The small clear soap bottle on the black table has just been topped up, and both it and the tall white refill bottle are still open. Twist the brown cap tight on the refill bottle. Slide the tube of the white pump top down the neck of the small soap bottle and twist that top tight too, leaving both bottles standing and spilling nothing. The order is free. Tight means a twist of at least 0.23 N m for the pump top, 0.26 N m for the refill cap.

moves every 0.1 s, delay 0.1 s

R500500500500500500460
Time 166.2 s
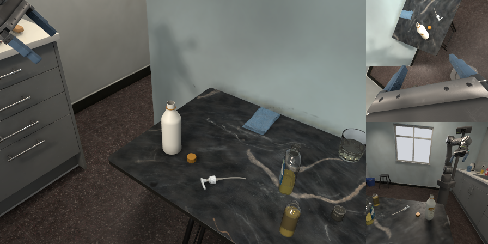C537 R418582437559579513498518402110

R503502499500501501460
R508507497500501502460
R517514494500503503460
R527522490500504505474
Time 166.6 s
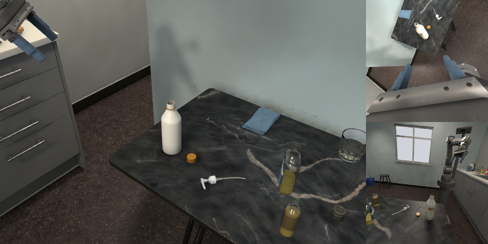C537 R421585436558581512496518402070

R535528488501506506500
R541532486501507507500
R543534485501508507500
R543534485501508508500
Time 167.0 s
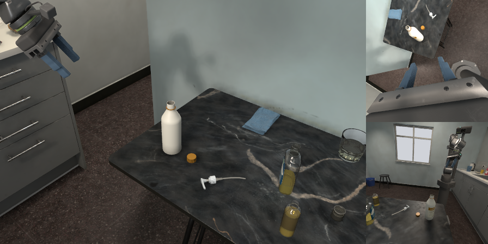C537 R437598430550586508485518403056

R543534485501508508500
R545535486501507508500
R545535489501507507500
R545535491501508507500
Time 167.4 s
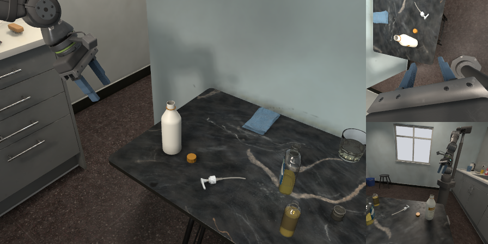C537 R455612425541591505473517405056

R544536494500508507500
R545536497500508507500
R545536501501507508500
R545535503501507508500
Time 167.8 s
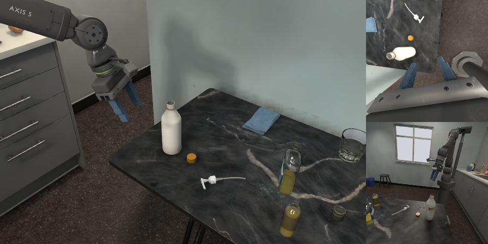C537 R473626424531595501461514409056

R545536507501508507500
R544535510501508507500
R543534511501507507500
R543535513501507507500
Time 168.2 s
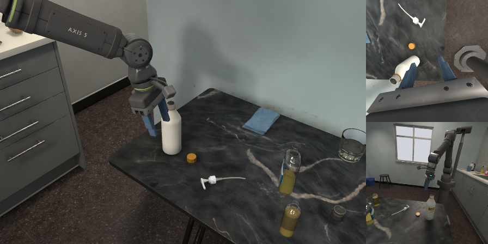C537 R492641427520598500450510414056

R541535515501507507500
R541537516501508508500
R535538515501508507500
R530541515501507507500
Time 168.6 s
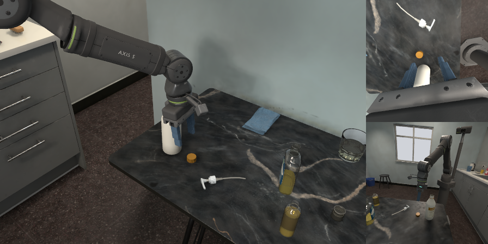C537 R508656434508600499440504420056

R520541514501506506500
R511538512501506506500
R503526508501504504500
R501512503
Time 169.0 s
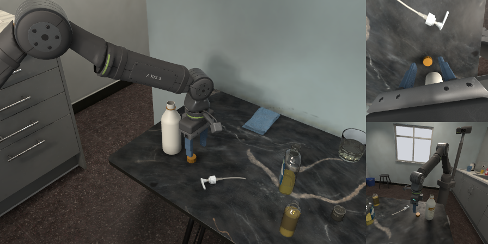C537 R513671439500600500434499425056

hold
hold
R500500500
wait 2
R498504502500500500491
R496509504
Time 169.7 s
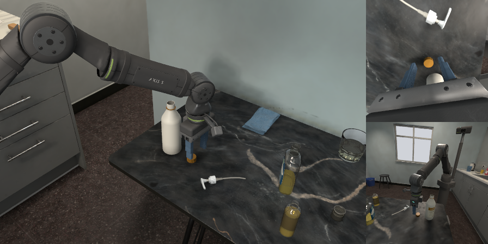C537 R513671439500600500434500425056

R494516506
R492521507
R492521507
R494515505
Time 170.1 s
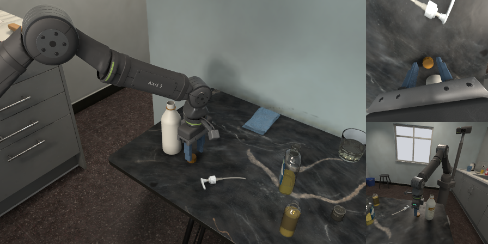C537 R511678441500600500434500425047

R497508503
R499503501
hold
R500500499500500500460
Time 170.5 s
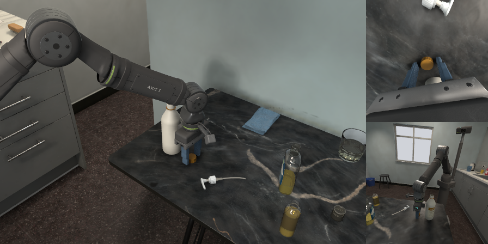C537 R510681442500600500434500425047

R500500500500500500460
R500500500500500500460
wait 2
R500500500500500500470
hold
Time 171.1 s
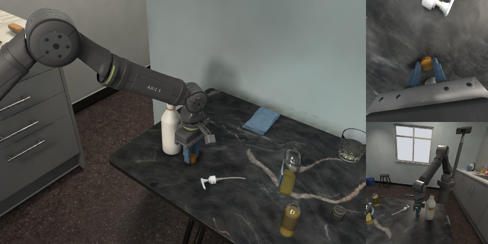C537 R510681442500600500434500425029

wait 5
R501493500
R502485499
R503472498
R503461498500499500500
R503451498500495500500
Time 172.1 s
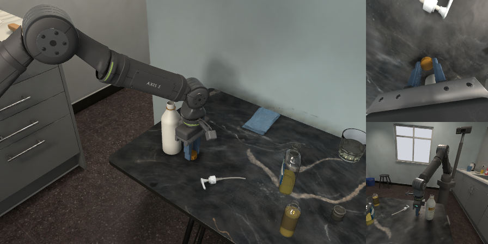C537 R510673442500600500434500425029

R502446499500491500500
R500444500500488500500
R497445503500485500500
R491448508500483500500
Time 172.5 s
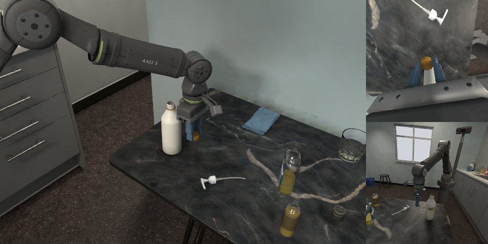C537 R511651441500600500444500417029

R484452513500482501500
R475461520500482501500
R470470524500482500500
R469483525500484500500
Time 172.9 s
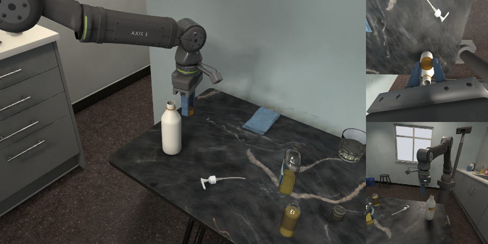C537 R503633448500600500467500406029

R473493521500487500500
R482504514500492501500
R490507508500495500500
R497508502500498500500
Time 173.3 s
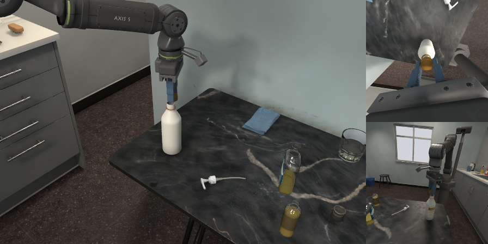C537 R494631455500600500483500401029

R499506501
hold
hold
R500500500
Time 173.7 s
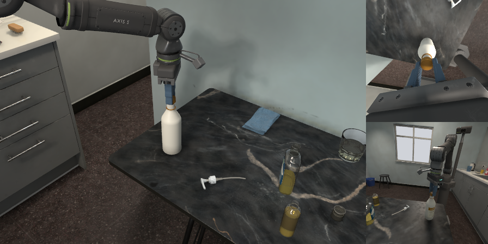C537 R493633455500600500484500401029

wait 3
R500501500
R500503500
R500504500
R500504500
R500504500
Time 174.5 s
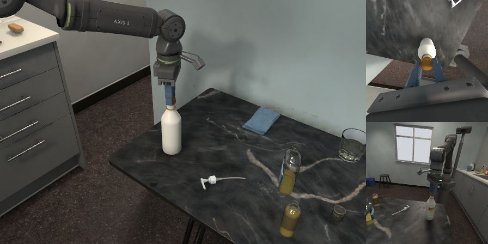C537 R493634455500600500484500401029

hold
hold
hold
R500503500
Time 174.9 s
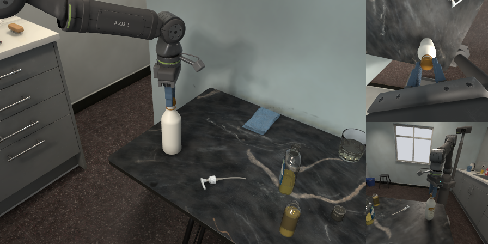C537 R493635455500600500484500401029

R500506500
R500508500
R500506500500502500500
R500506500500511500500
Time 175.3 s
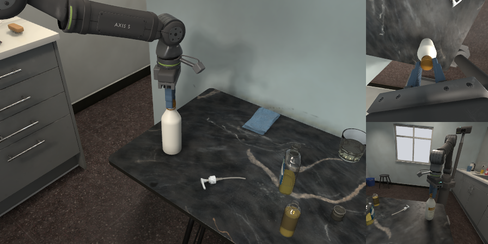C537 R493636455500600500483500401029

R500506500500524500500
R500506500500539500500
R500506500500549500500
R500506500500554500500
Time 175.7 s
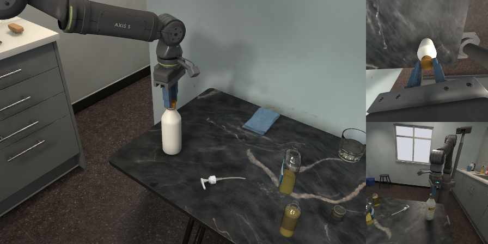C537 R493636456500600500439500420029

R500505500500555500500
R500505500500556500500
R500505500500556500500
R500506500500557500500
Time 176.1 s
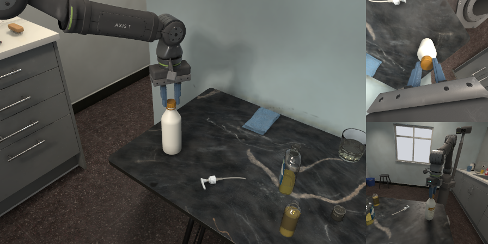C537 R493637456500600500401500485029

R499507500500557500500
R499508500500556500500
R499508500500555500500
R499509500500555500500
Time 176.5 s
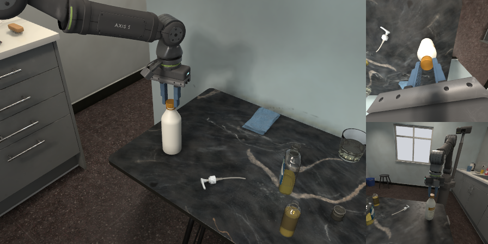C537 R493637456500600500419500559029

R499510500500555500500
R499511500500556500500
R499512500500555501500
R499513500500556501500
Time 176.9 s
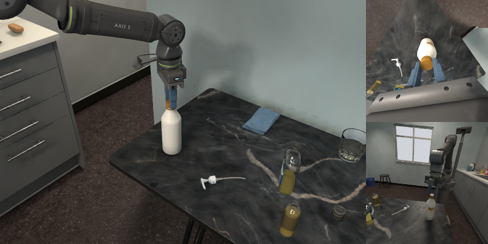C537 R493637455500600500483500599029

R499513500500556500500
R499514500499555500500
R499515500500555501500
R499516500500556501500
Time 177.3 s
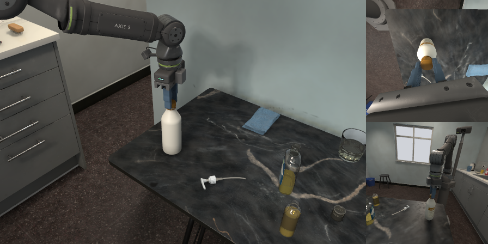C537 R493637455500600500558500582029

R499517500500555500500
R499517500500556500500
R499517501500556501500
R499517501500556501500
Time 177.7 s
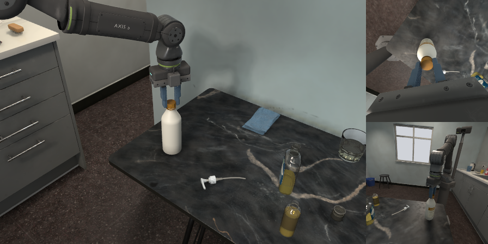C537 R493637455500600500598500518029

R499517501500553500500
R499517500500545500500
R499517500500535501500
R500517499500521501500
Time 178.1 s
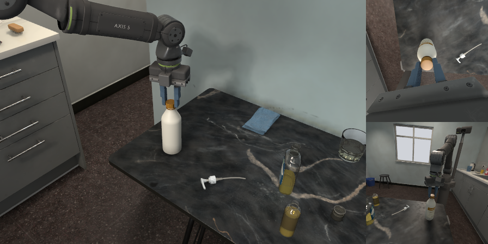C537 R493637456501600500590500456029

hold
hold
hold
R499509499
R499502499500502501531
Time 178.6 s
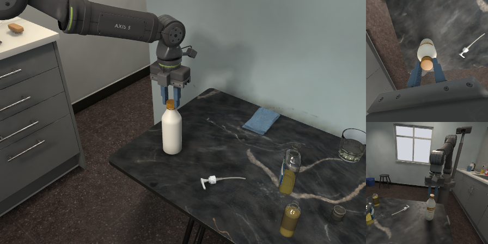C537 R493637456500600500587500451029

R498500499
hold
R499500500
hold
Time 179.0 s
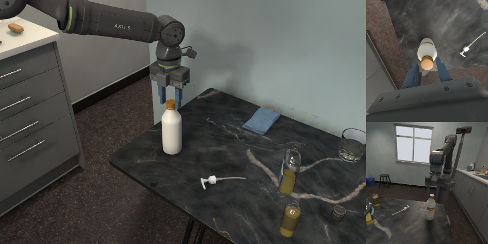C537 R493637455500600500586500450060

hold
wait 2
R502494498
R505489495500501499500
R512485486501504497500
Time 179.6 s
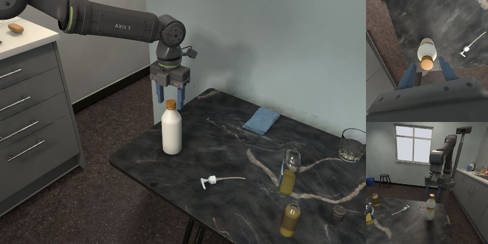C537 R494636455500600500586500449060

R519486477503507496500
R527491466504510495500
R533497460504511494500
R537501454504512494500
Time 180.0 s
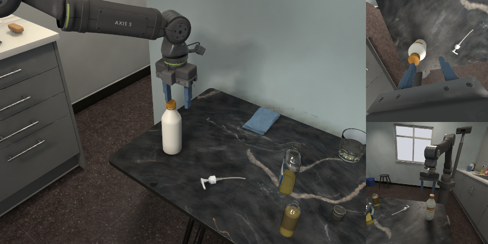C537 R502631445506600504580498440060

R537503455505512493510
R538505454505512493500
R538505453505512493500
R538505454504512493500
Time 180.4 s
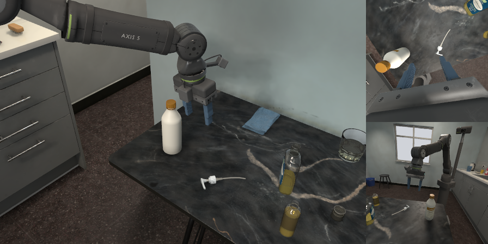C537 R518633426516598509568496427070

R537505454504512493500
R538506454504512493500
R538505453505512493500
R537507454504512493500
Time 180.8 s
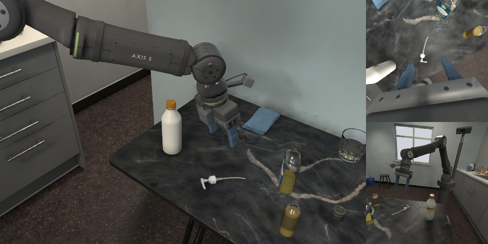C537 R534635407527596512555495416070

R538506453504512493500
R538508455504512493500
R538509455505512493500
R538513457505512493500
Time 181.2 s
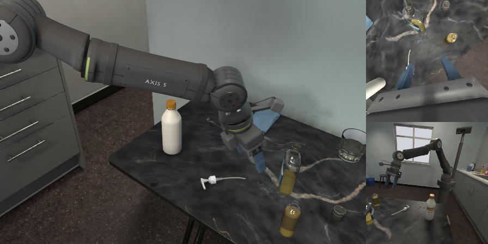C537 R549637389538592512539496408070

R536517462504512493500
R529522473503510494500
R522522483503508495500
R512514492502505497500
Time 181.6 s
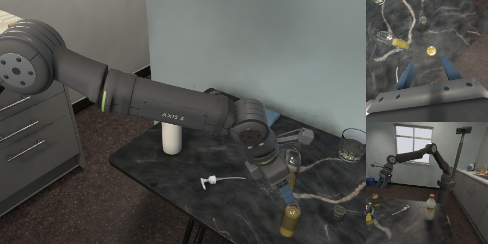C537 R563645375547588511525499403070

R505505497
hold
hold
hold
hold
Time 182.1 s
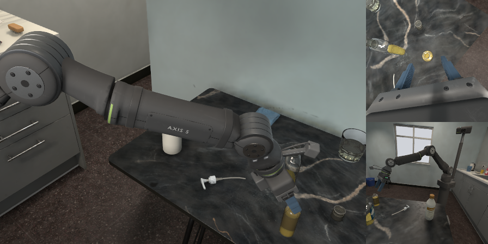C537 R565647373549587511521500402070

R502505501500500500486
R504511501
R507520502
R510526502
R511532503
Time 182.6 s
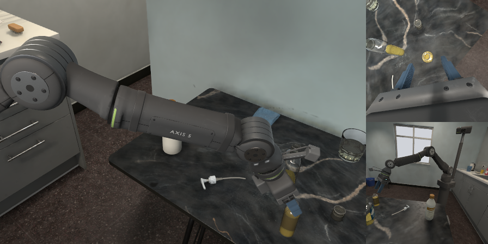C537 R567653374549587511521500402057

R510528502
R508523502
R506517501
R503509501
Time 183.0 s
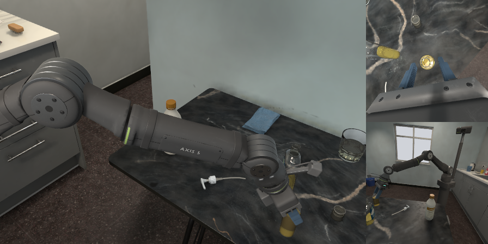C537 R571664375549587511521500402056

hold
hold
R500499500500500500481
hold
hold
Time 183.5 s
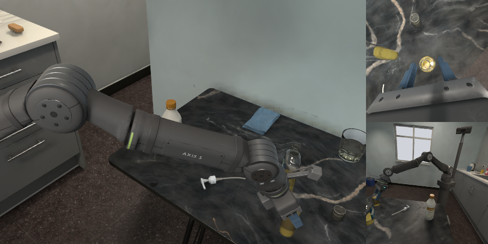C537 R571665375549587511521500402056

hold
hold
hold
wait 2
R500499500
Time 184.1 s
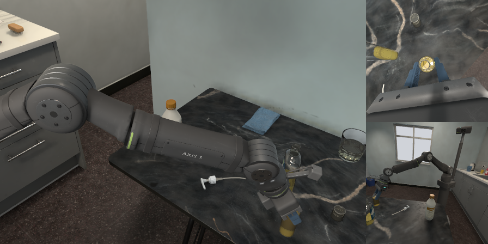C537 R571665375549587511521500402039

R499497500
R496495500
R491495500
R484495500
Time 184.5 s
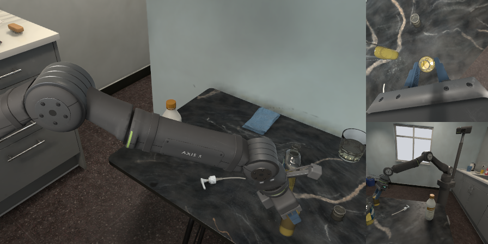C537 R570664375549587511521500402039

R478494500
R471495500
R467499500
R468501500
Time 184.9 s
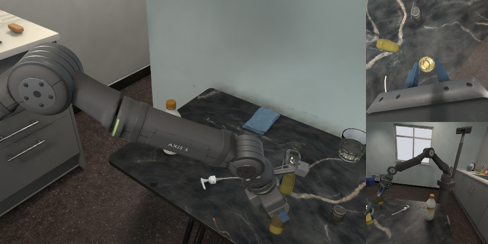C537 R560662375549587511521500402039

R472504499
R480505499
R486506500
R493505501
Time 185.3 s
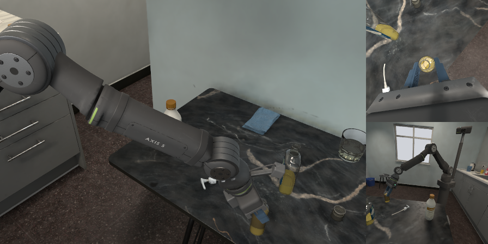C537 R550664375549587511521500402039

R497504500
R500503500
R500501500
hold
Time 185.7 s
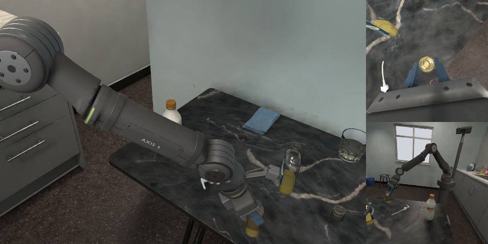C537 R549665375549587511521500402039

hold
R500501500500500500532
hold
hold
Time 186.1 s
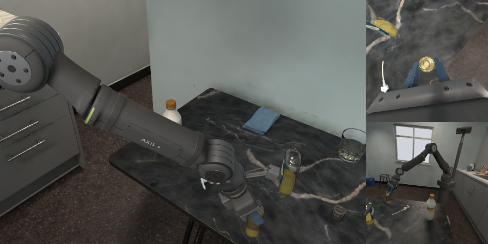C537 R549665375549586511521500402039

hold
hold
hold
hold
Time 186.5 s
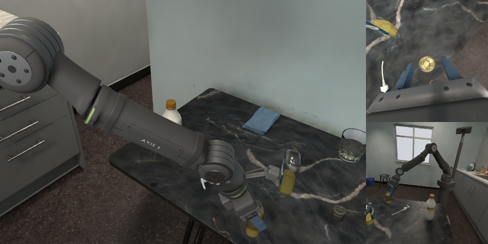C537 R549665375549587511521500402071

hold
hold
hold
R500493500
R500485500500499500500
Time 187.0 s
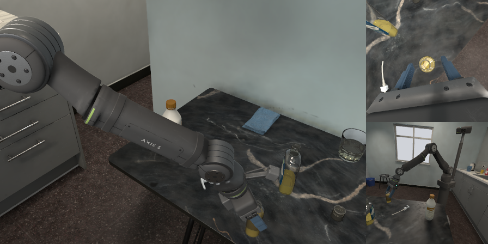C537 R549665375549587511521500402071

R500475500499498500500
R500469501498496500500
R499471503496492499500
R497478505495488499500
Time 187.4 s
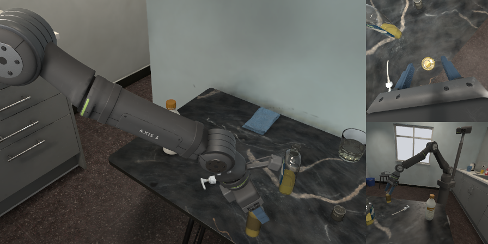C537 R549655375549587511525498403071

R495488507493485499500
R494494509492483499489
R493499511492482499500
R493501511492481498500
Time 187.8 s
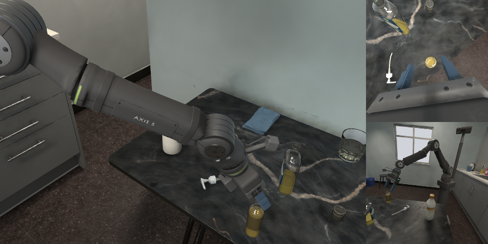C537 R547650378548587513545488412071

R493502512492481498500
R493502512492482499500
R492501512492482499500
R492502511492482498500
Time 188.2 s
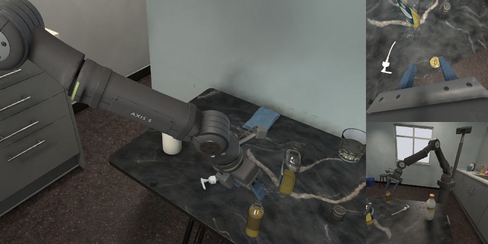C537 R544651383546588515566478428060

R492502511491482498500
R493502512491482499500
R493502512492482499500
R492503511492481499500
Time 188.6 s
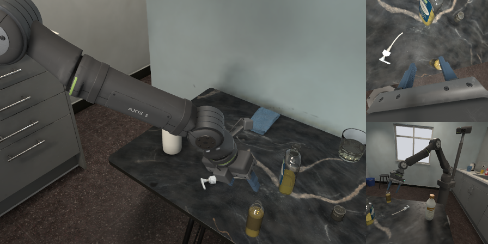C537 R541651388544588516581468451060

R492503511492481498500
R493503511492482498500
R493503511492482499500
R493502511492482499500
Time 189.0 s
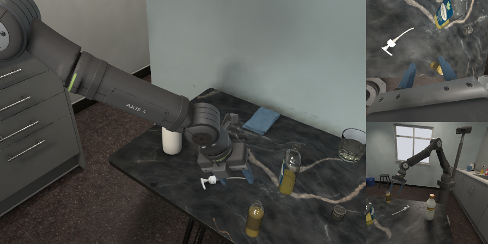C537 R537653392542589517590462478060

R492502511492482499500
R492503511491482498500
R493503511492482498500
R493502512492482498500
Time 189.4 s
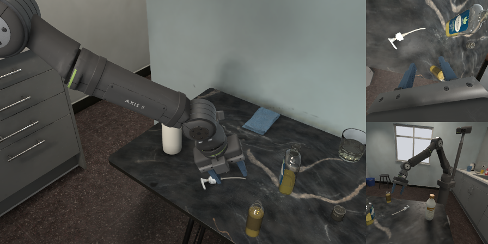C537 R534654396540590516591459506060

R493503511492482499500
R493503511492482499500
R493504510492482499500
R492503511491482498500
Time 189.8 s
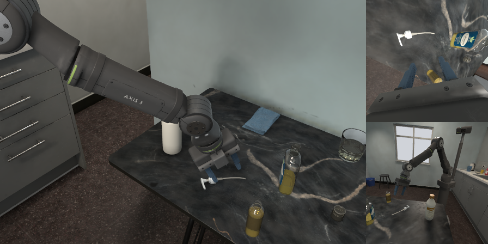C537 R531655401537591516585459534060

R493503511491482498500
R493503511492482498500
R493504510492482499500
R493504511492482499500
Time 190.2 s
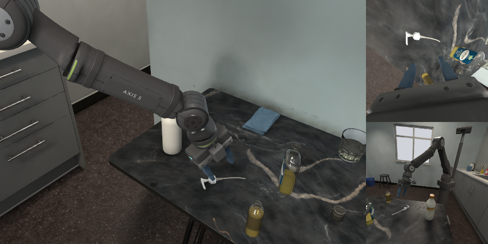C537 R528656405536592515571463559060

R493504511492482499500
R493504510492482499500
R494504510492482498500
R494505511492482498500
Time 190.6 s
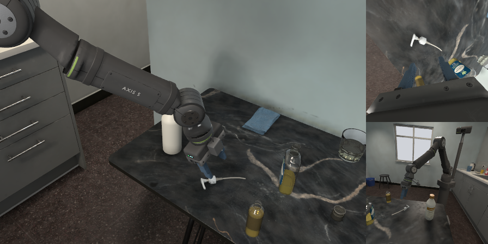C537 R525658410534593513552470580060

R494505510492482499500
R494506510491482499500
R495507509491482498500
R496509509492482498500
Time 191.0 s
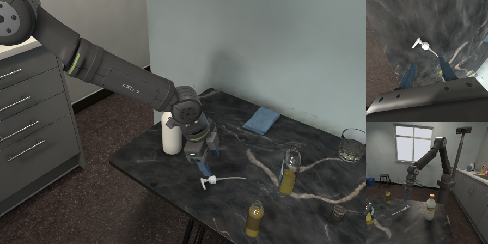C537 R523660414534594510529479593060

R497510506492482499500
R498511506492482499500
R500511504492482498500
R502512502492482498500
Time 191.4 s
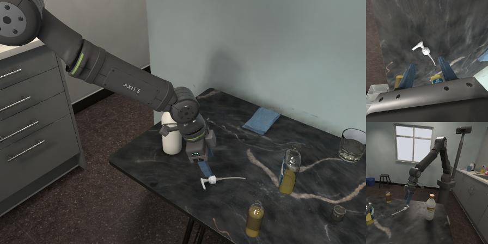C537 R522664417533594508504490599060

R502511501493485499500
R502508500494488499500
R501505500
R501502500499498500500
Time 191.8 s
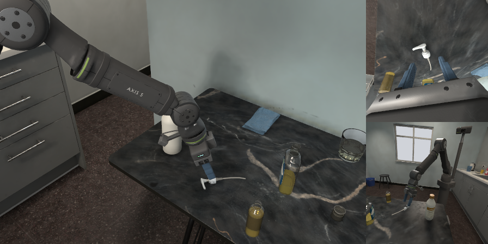C537 R523668417534594506484500599060

hold
R500500500500500500500
hold
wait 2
R501503500500500500481
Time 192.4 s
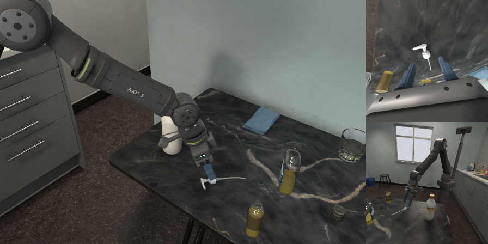C537 R523669417534594506483500599060

R502507500
R503514500
R504518500
R505521500
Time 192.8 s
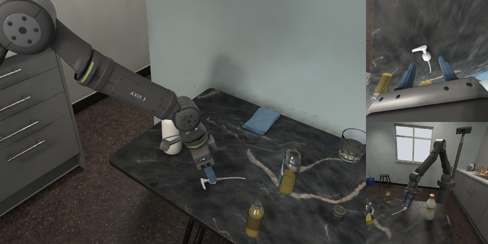C537 R524673417534594506483500599040

R505520501
R504516501
R502510500
R501506500
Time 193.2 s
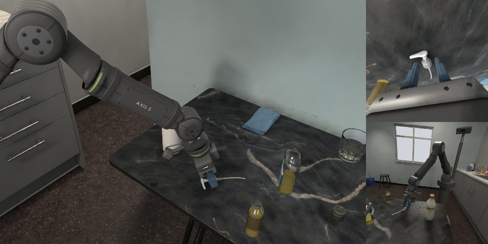C537 R525680417534594506483500599041

hold
hold
R500499500500500500460
hold
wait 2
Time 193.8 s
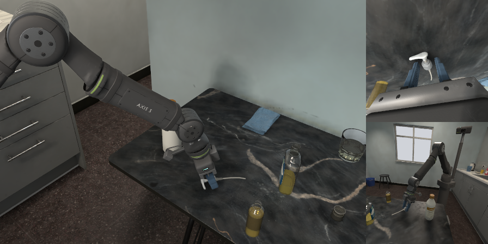C537 R526681417534594506483500599030

hold
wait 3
R500495500499499500500
R500489499498498500500
R500481499495495501500
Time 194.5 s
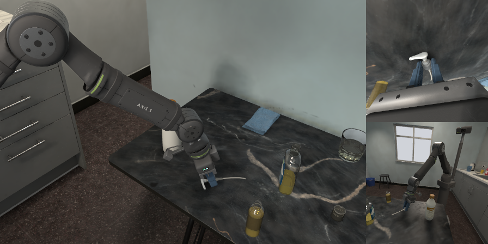C537 R526679417534594505482501598022

R499478498492492503500
R500476497488489503500
R501478495486488504500
R501480494485487504500
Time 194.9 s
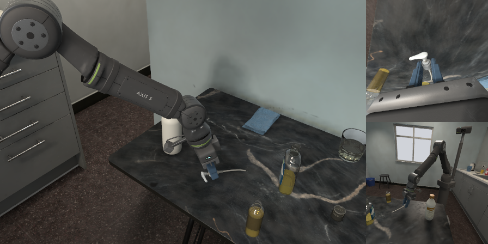C537 R525671416531595497470512595022

R502480492485486504500
R503481490485486504500
R504482489486487504500
R504483488485486504500
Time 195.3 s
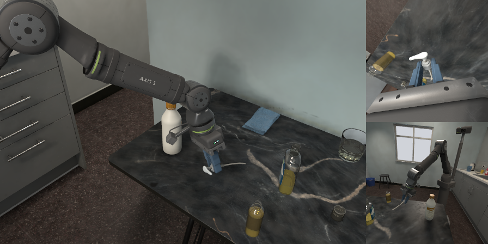C537 R526663413527595483452529583022

R505482487485486504500
R505483487485486503500
R506484486485486503500
R506484485485486504500
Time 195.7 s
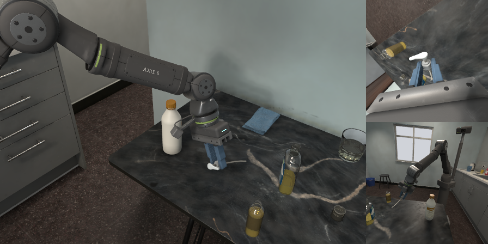C537 R528656407527591469435542563022

R506485484485487504500
R506484484485487504500
R507484485485487504500
R507484485485486504500
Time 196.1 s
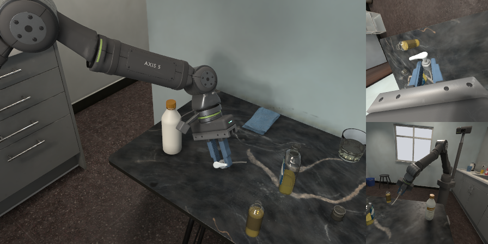C537 R531649401530584455422549540022

R507485485485486503500
R507485484485486503500
R508485484486487504500
R508485485486487504500
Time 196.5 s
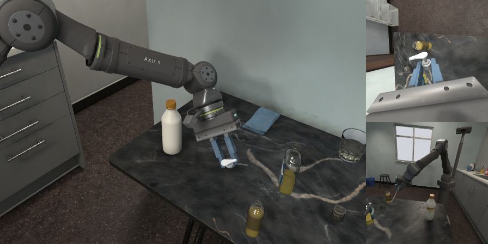C537 R534643395536576445415550513022

R508485485485486504500
R507486485485486504500
R508485484485486504500
R508485485485486503500
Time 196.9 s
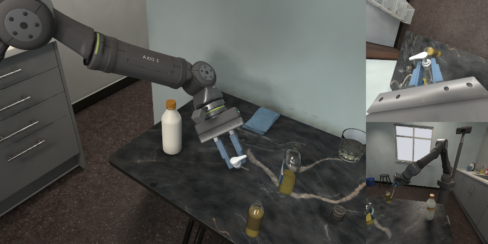C537 R537637388543566438412545486022

R508485486485486503500
R508485485485486504500
R509486485486487504500
R509486484485486504500
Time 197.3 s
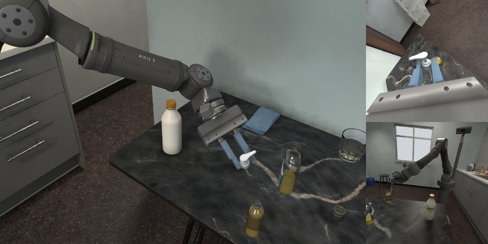C537 R541631382553555435415535460022

R509486486485486503500
R508487485485486504500
R509489486485486504500
R508494487486486504500
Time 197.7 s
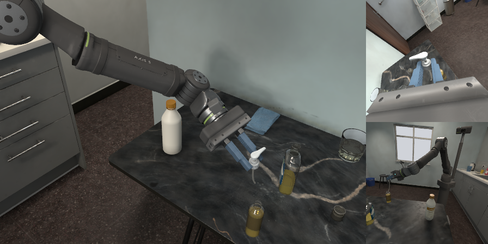C537 R544625376563544436424519438022

R507499490486487503500
R505505493488488503500
R503508496490490503500
R501506499494494502500
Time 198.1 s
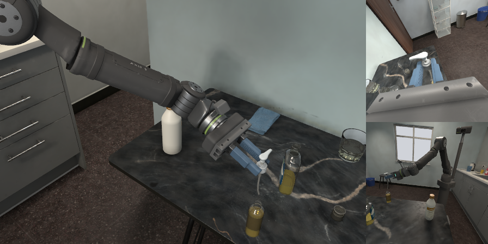C537 R547625373572536441436504424022

hold
hold
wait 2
R501501500
R501504500
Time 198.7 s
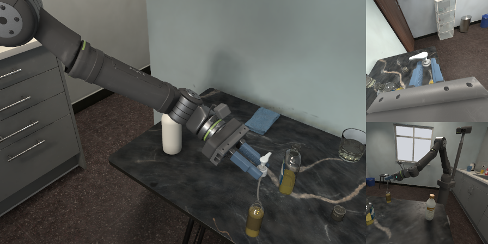C537 R547626372574534442438500421022

R501509500499500499500
R502513501
R503519502
R503522502
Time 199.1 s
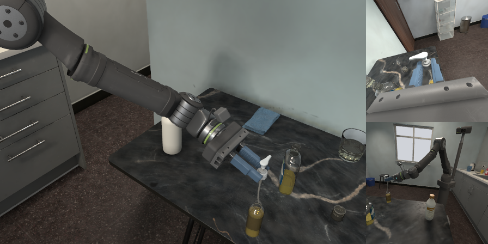C537 R548630373574533442438500421022

R503525502
R503526502
R502528501
R501527501
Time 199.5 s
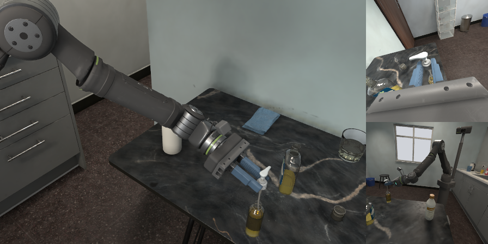C537 R549641374574533442438500421022

R501524500
R501519500
R500513500
R500508500
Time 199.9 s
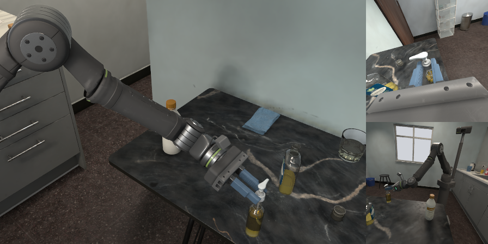C537 R550650374574533442438500421022

R500504500
hold
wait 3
R499501500
R499502500
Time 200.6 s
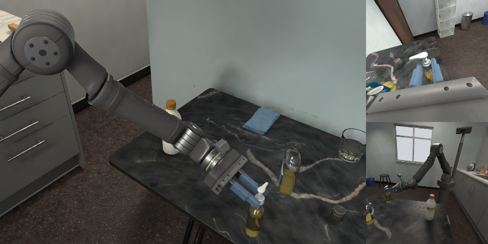C537 R550651374574533442438500421022

R499504501
R500506501
R500508500
R500509499
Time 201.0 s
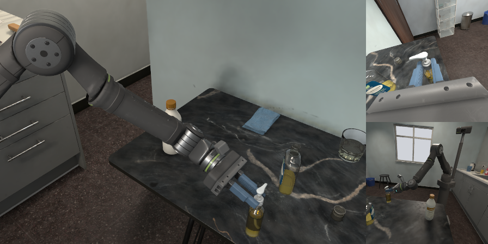C537 R549653374574533442438500421022

hold
R500502500
hold
hold
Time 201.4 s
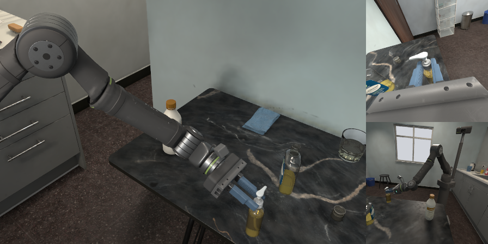C537 R549655374574533442438500421022

R500501500
R500500500500500501540
R500500500500500500540
R500500500500500500540
R500500500500500500540
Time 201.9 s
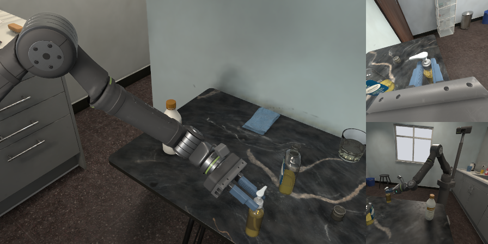C537 R549655374574533442438500422031

R500500500500500500536
hold
hold
hold
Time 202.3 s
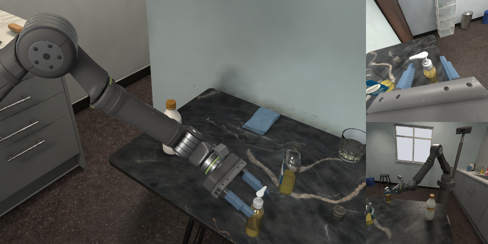C537 R549655374574533442438500422078

hold
hold
R500500500501502501500
R500500499503503501500
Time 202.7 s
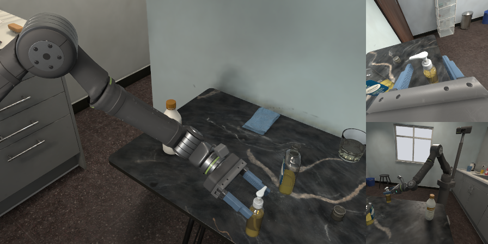C537 R549655374573534441437500422078

R500500498507506502500
R499499497510509503500
R499499498513511504500
R499500498514512505500
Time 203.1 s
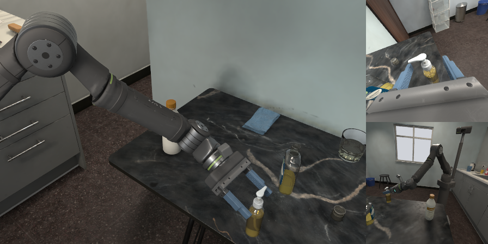C537 R549655373565545438429507430078

R500501498515512505500
R500501499515512505500
R499500500515511505500
R499500500515512505500
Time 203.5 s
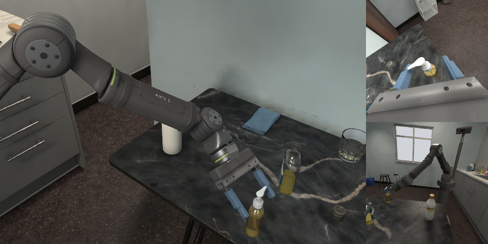C537 R549655372551561440418514445078

R499500499515512505500
R499501499515512505500
R499500500515512505500
R499500501515512505500
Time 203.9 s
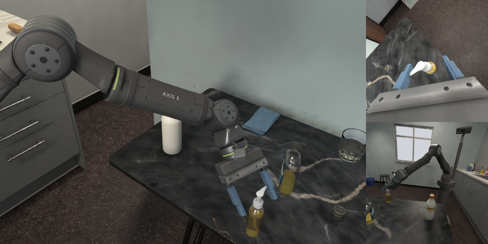C537 R548655372536577447409518464078

R499500501515512505500
R499499501515512504500
R500499501515512504500
R500499501515512505500
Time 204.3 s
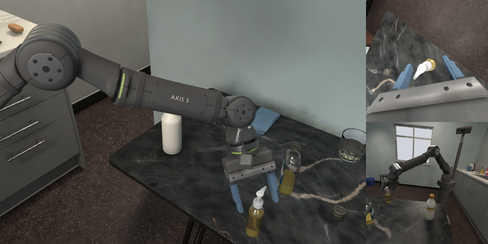C537 R548654373523589460403518484078

R500500501515512505500
R500499502515512505500
R500499502515512505500
R500499502515512505500
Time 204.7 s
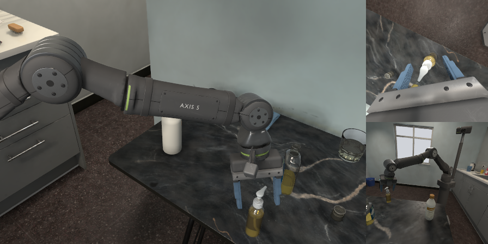C537 R548654374510597477401511504078

R500498502515511504500
R500498502514511504500
R500497502512510504500
R500499501510508504500
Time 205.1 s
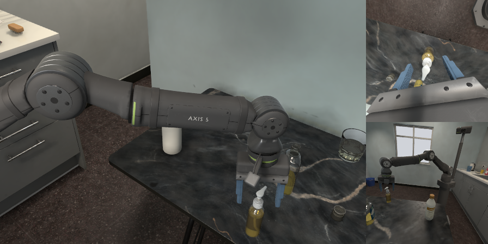C537 R548653374502600494402503520078

R500499501506504502500
hold
R500499500501500500500
hold
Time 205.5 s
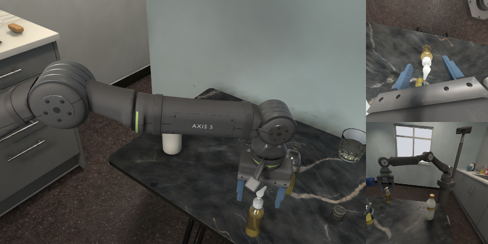C537 R548653375500600500403500524078

hold
hold
R500502500500500500473
R500504500
R500505500
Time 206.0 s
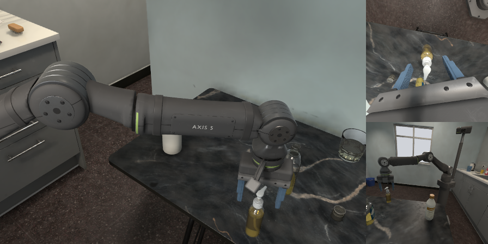C537 R548654375500600501403500524078

R501505500
R501504500
hold
hold
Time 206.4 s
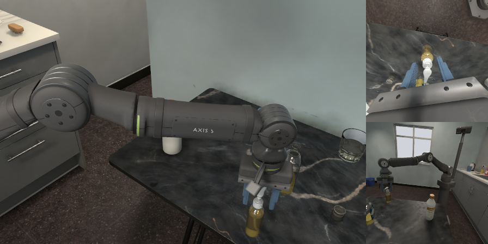C537 R548655375500600501403500524051

R500500500500500500460
R500500500500500500460
R500500500500500500471
hold
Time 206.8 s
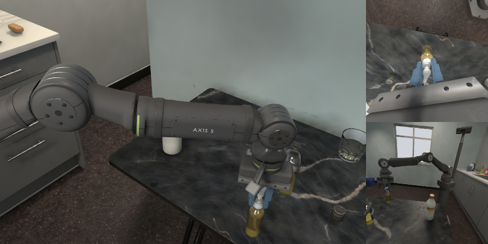C537 R548655375500600500403500524022

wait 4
R500502500
R500505500500502500500
R500506500500512500500
R499507500500524500500
R500508500500538500500
R500509500500548500500
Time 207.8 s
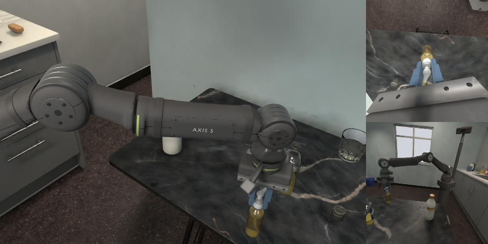C537 R548655375501600500411500545022

R500509500500553501500
R500510500500555501500
R500510500500555500500
R500510500500555500500
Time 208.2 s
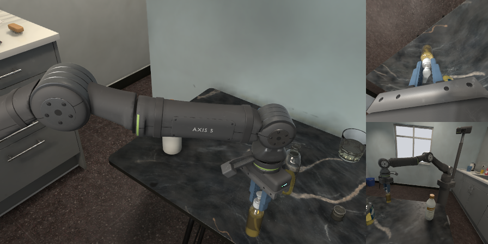C537 R548655375500600500464500593022

R500510500500555500500
R500509500501555500500
R500509500501555500500
R500509500501555500500
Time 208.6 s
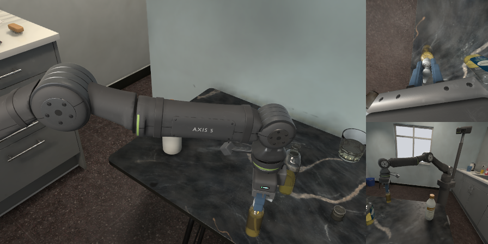C537 R548655375500600500539500592022

R500509500500555500500
R500509500500555500500
R500509500501555500500
R500509500501554500500
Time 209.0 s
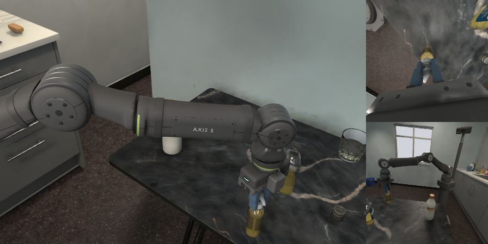C537 R548655375500600500592500539022

R500509500500555500500
R500509500500555500500
R500509500500555499500
R500508500500555499500
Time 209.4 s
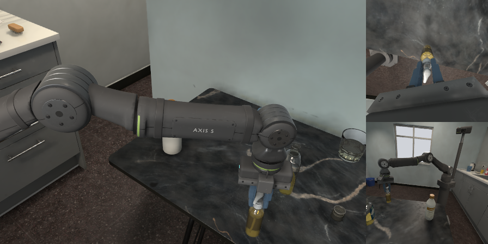C537 R548656375500600500594500465022

R500508500500554500500
R500508500500554500500
R500508500500546500500
R500508500500535500500
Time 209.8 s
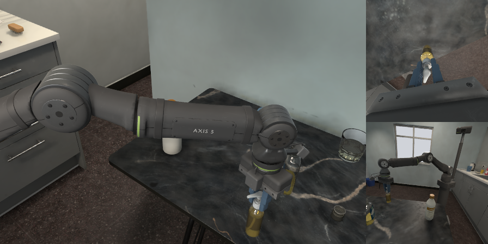C537 R548656375500600500546500411022

R500508500500520500500
R500508500499508500500
hold
hold
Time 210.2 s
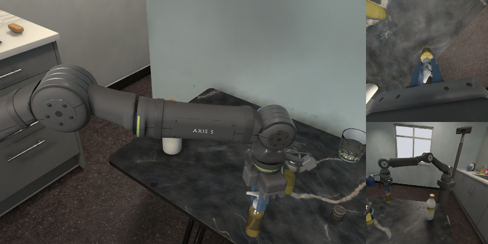C537 R548656375500600500523500403022

R500504500
R500501500500500500540
R500500500500500500540
R500500500500500499540
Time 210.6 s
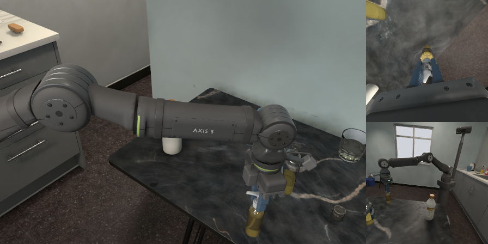C537 R548656375500600501523501403022

R500500500500500499540
R500500500500500500540
R501500500500500500538
hold
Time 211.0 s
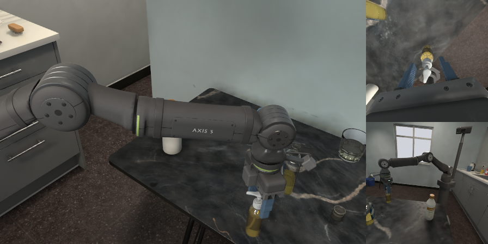C537 R548656375500600501523500403062

hold
hold
hold
R500500499500498500500
R500500499500487500500
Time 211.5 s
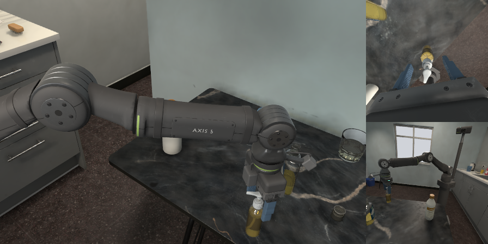C537 R548656375500600501523500403077

R500500500500474500500
R500500501500460500500
R500500500500448500500
R500500500500442500500
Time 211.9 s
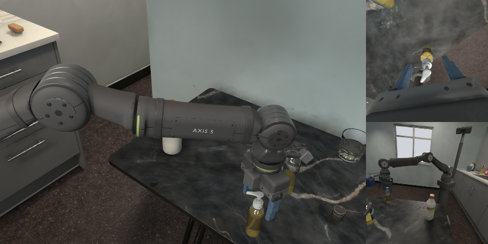C537 R548656375500600500561500421077

R500500500500443500500
R500500500500442500500
R500500500500441500500
R500500500500441500500
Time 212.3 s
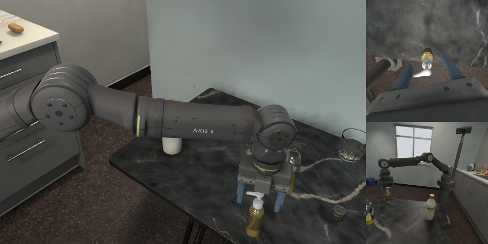C537 R548656375500600500600500491077

R500500500500442500500
R500500500500442500500
R499500500500442500500
R499500500500441500500
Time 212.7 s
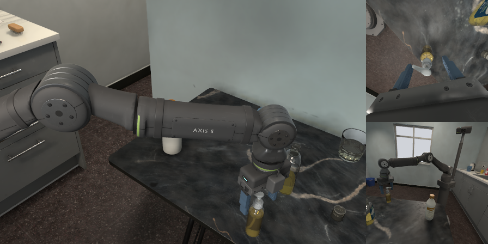C537 R548656375500600500574500567077

R500500500500441500500
R501500500500442500500
R500500500500441500500
R500500500500442500500
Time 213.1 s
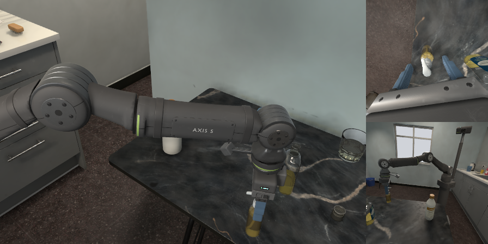C537 R548656375500600500500500600077

R500500500500442500500
R500500500500441500500
R500500500500441500500
R500500500500442500500
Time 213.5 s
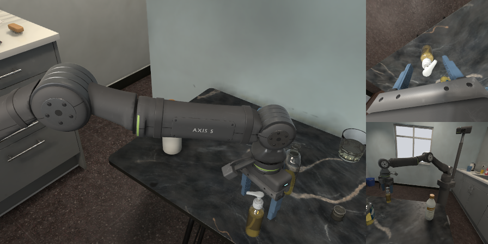C537 R548656375500600500427500569077

R500500500500441500500
R500500500500441500500
R500500500500441500500
R500500500500443500500
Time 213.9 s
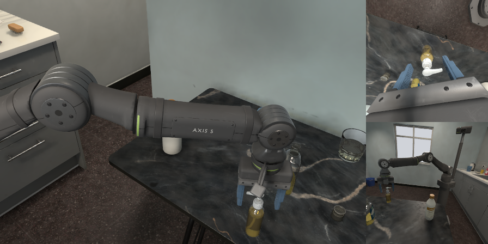C537 R548656375500600500400500493077

R500500500500443500500
R500500500500451500500
R500500500500464500500
R500500500500479500500
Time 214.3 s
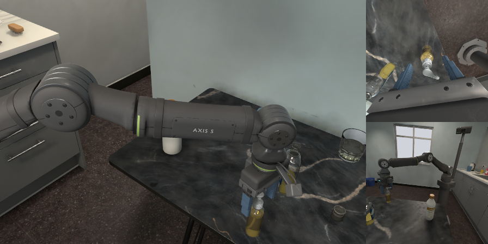C537 R548656375500600500430500428077

hold
hold
R500500500500500500460
R500500500500500500460
R500500500500500500460
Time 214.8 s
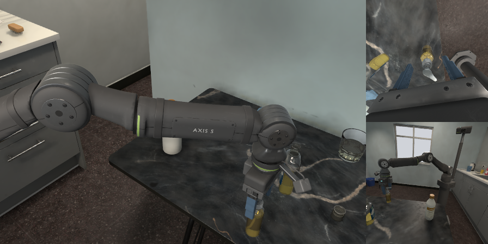C537 R548656375500600500440500420077

hold
R500500500500501500460
R500500500500501500460
hold
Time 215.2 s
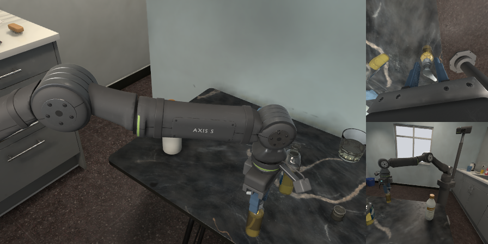C537 R548656375500600500440500420035

hold
R500501500
R500504500
R500508500500502500500
R500510500500511500500
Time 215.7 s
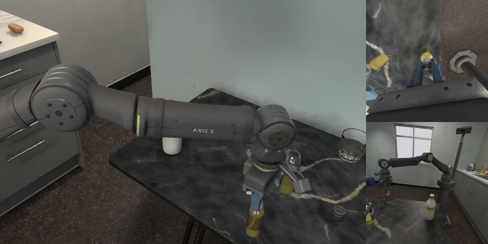C537 R548656375500600500439500421022

R500511500500524500500
R500511500500539500500
R500512500500550500500
R500513500500555500500
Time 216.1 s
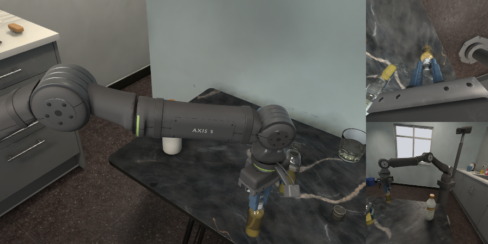C537 R548656375500600500409500459022

R500514500500555500500
R500515500500556500500
R500516500500555500500
R500517500500555500500
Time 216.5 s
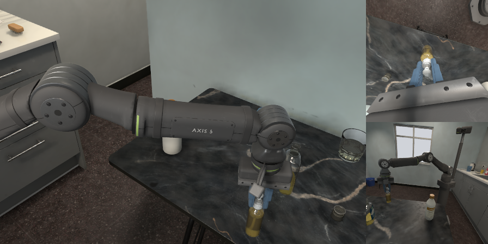C537 R548656375501600500406500534022

R500518500500556501500
R500518500500557501500
R500519500500555500500
R500520500500556500500
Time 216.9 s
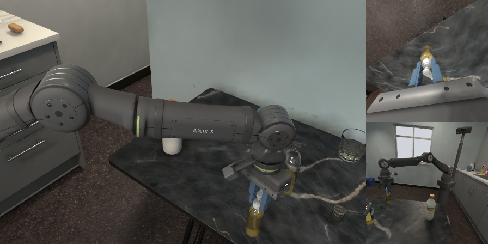C537 R548656375500600500456500590022

R500521500500557500500
R500522500500557500500
R500522500500556500500
R500523500500555500500
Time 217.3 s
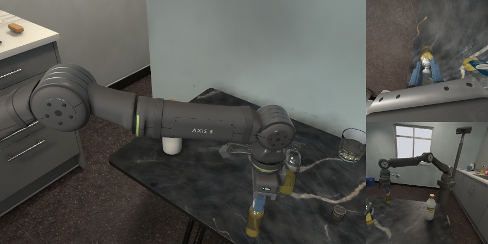C537 R548656375500600500531500595022

R500522500500556500500
R500522500500556500500
R500522500500556500500
R500522500500557500500
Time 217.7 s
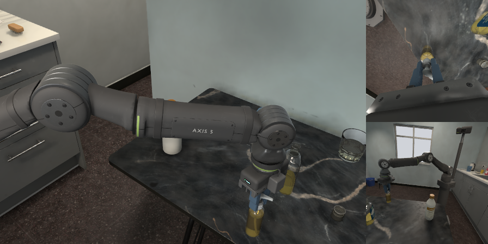C537 R548656375501600500589500545022

R499522500500554500500
R499522500501547501500
R499522500501535501500
R499522500501520501500
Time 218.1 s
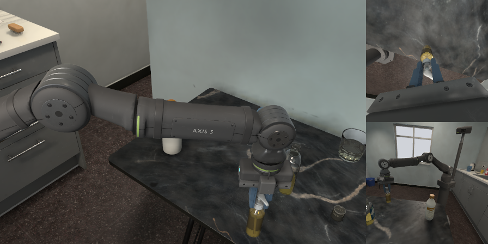C537 R549656375501600500599499484022

R498522500501509501500
hold
hold
R498518500
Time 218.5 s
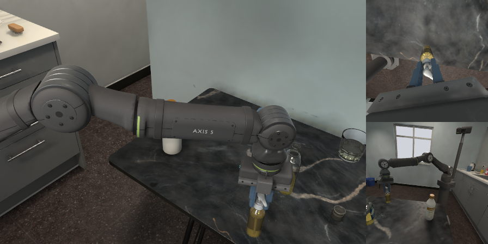C537 R549656374501600500597499476022

R498514500
R498508500
R498502501500501501540
R498501501500500501540
R498500501501500501540
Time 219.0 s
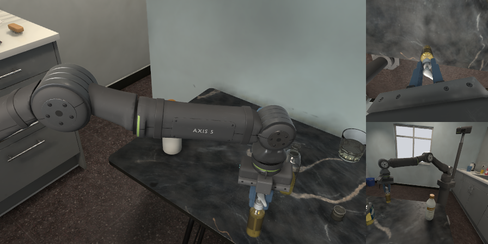C537 R549656375501600499597499476022

R499500500501500500540
R499500500500500500540
R500500500500500500540
hold
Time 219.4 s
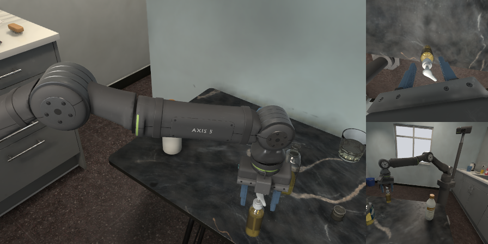C537 R548656375501600500597499476062

hold
hold
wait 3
R500499500498498500500
R500499499497495500500
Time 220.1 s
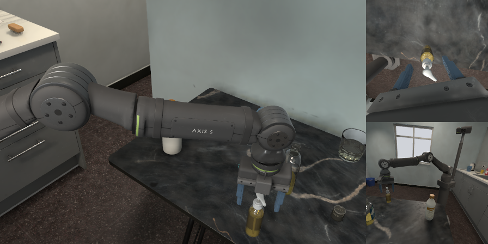C537 R548656375500600500597500476077

R500498499494491499500
R500498498492488498500
R500497500490486498500
R500498499489485498500
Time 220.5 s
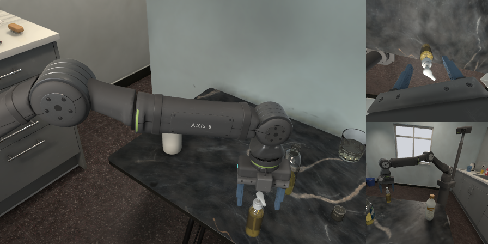C537 R548656374503600491599496490077

R500498500489484497500
R500497499489484497500
R500498500489484498500
R500499500489484498500
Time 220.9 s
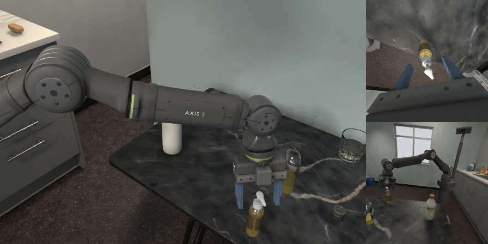C537 R548655374510597477599493513077

R500500499489484497500
R501501500488484497500
R501501499489484498500
R501502499489484498500
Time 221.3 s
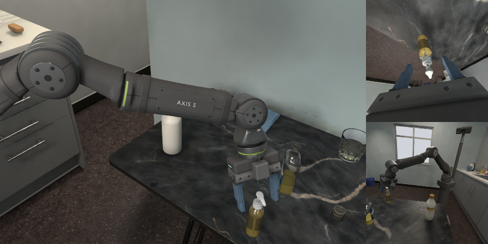C537 R549655374520592466593493536077

R501500499489484497500
R501502501489485498500
R501501500490486498500
R501501501492488498500
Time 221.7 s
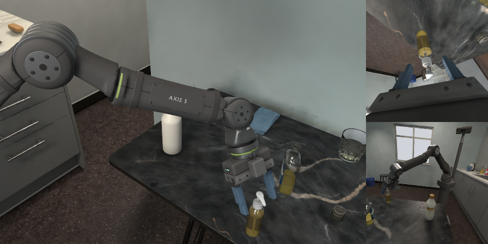C537 R549655374532585458582498557077

R500500500496493499500
R500500501498497500500
hold
R500500501500500500460
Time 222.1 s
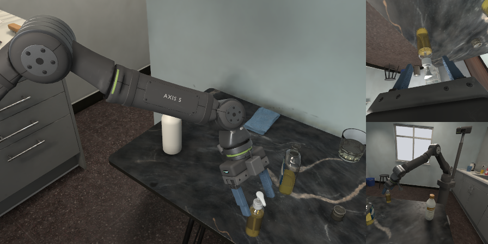C537 R549655374537582456577500564077

R500500499500500500460
R500500500500500500460
hold
hold
R500500500500500500460
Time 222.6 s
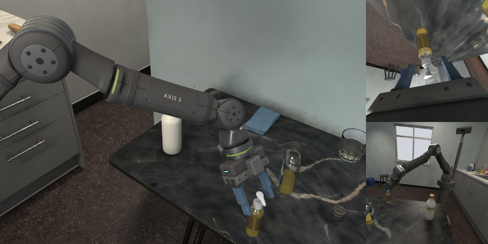C537 R549655374537582456577500564049

R500500500500500500481
hold
hold
hold
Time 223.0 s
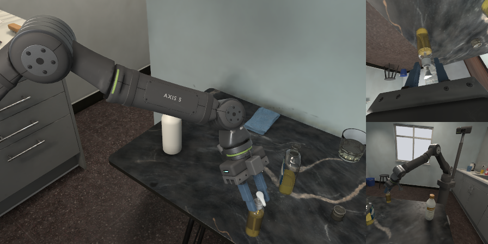C537 R549655374537582456577500564023

hold
hold
R500500500500500500496
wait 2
R500499500
R502497500
R507495499
R513494499
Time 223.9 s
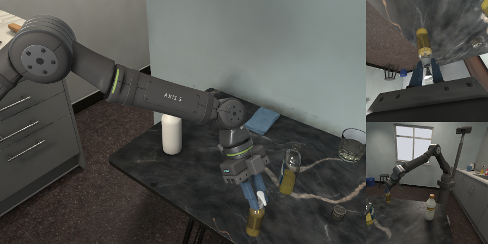C537 R550654374537582456577500564023

R521494500
R527494500
R533496500
R534498500500500499500
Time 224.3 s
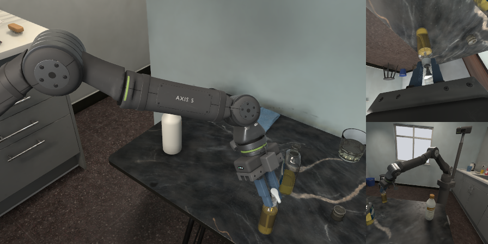C537 R561652374536582456577500564023

R529502500
R523504499
R515506499
R509506500
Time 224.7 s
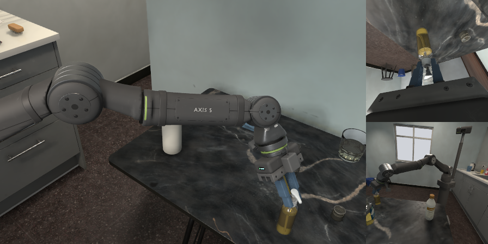C537 R570654374537582456577500564023

R505505501
R502504500
R500503500
hold
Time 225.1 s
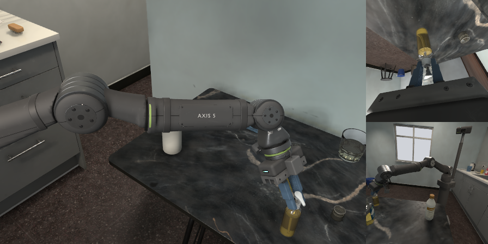C537 R572655374537582456577500564023

hold
R500500500
R500500500500500500540
R500500500500500500540
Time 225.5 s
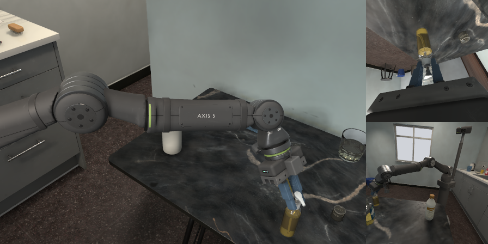C537 R572655374537582456577500564023

R500500500500500500540
R500500500500500500540
R500500500500500500540
R500500500500500500533
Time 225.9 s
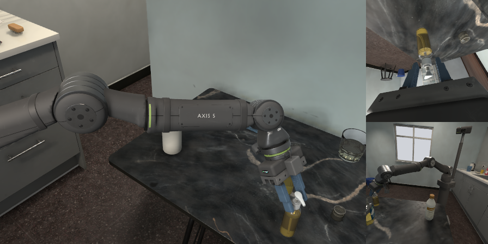C537 R572655374537582456577500564063

hold
hold
hold
hold
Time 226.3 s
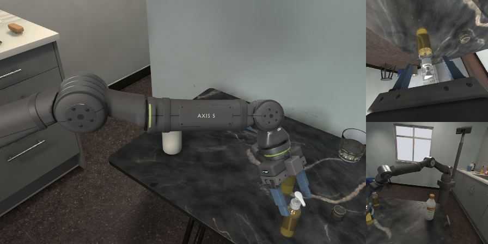C537 R572655374537582456577500564077

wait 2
R499495502
R497489504
R494480506
R491473507
R486464507
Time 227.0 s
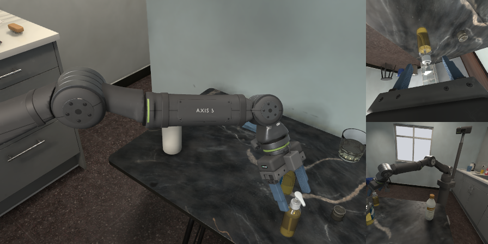C537 R570650376537582456577500564077

R481460506
R476459504
R476464502500500501503
R478470500
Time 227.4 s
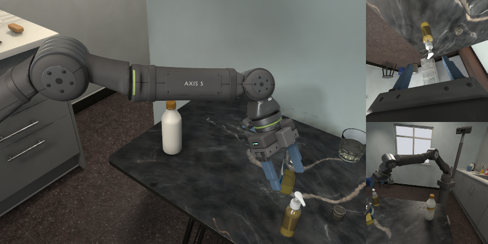C537 R562634378537582456577499564077

R482476500
R489486500
hold
hold
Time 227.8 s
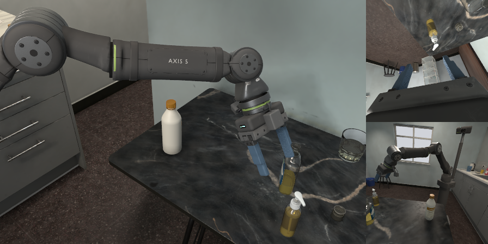C537 R556626378537582456577500564080

hold
hold
hold
hold
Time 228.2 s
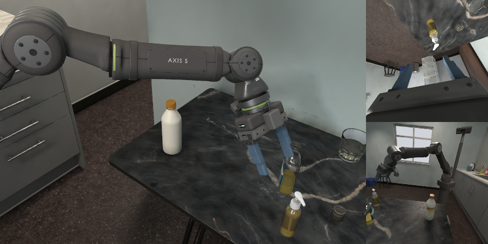C537 R556626377537582456577500564080

hold
hold
hold
hold
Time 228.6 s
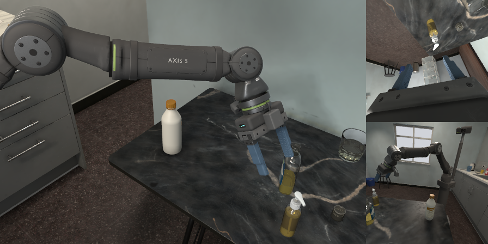C537 R556626377537582456577500564080

done
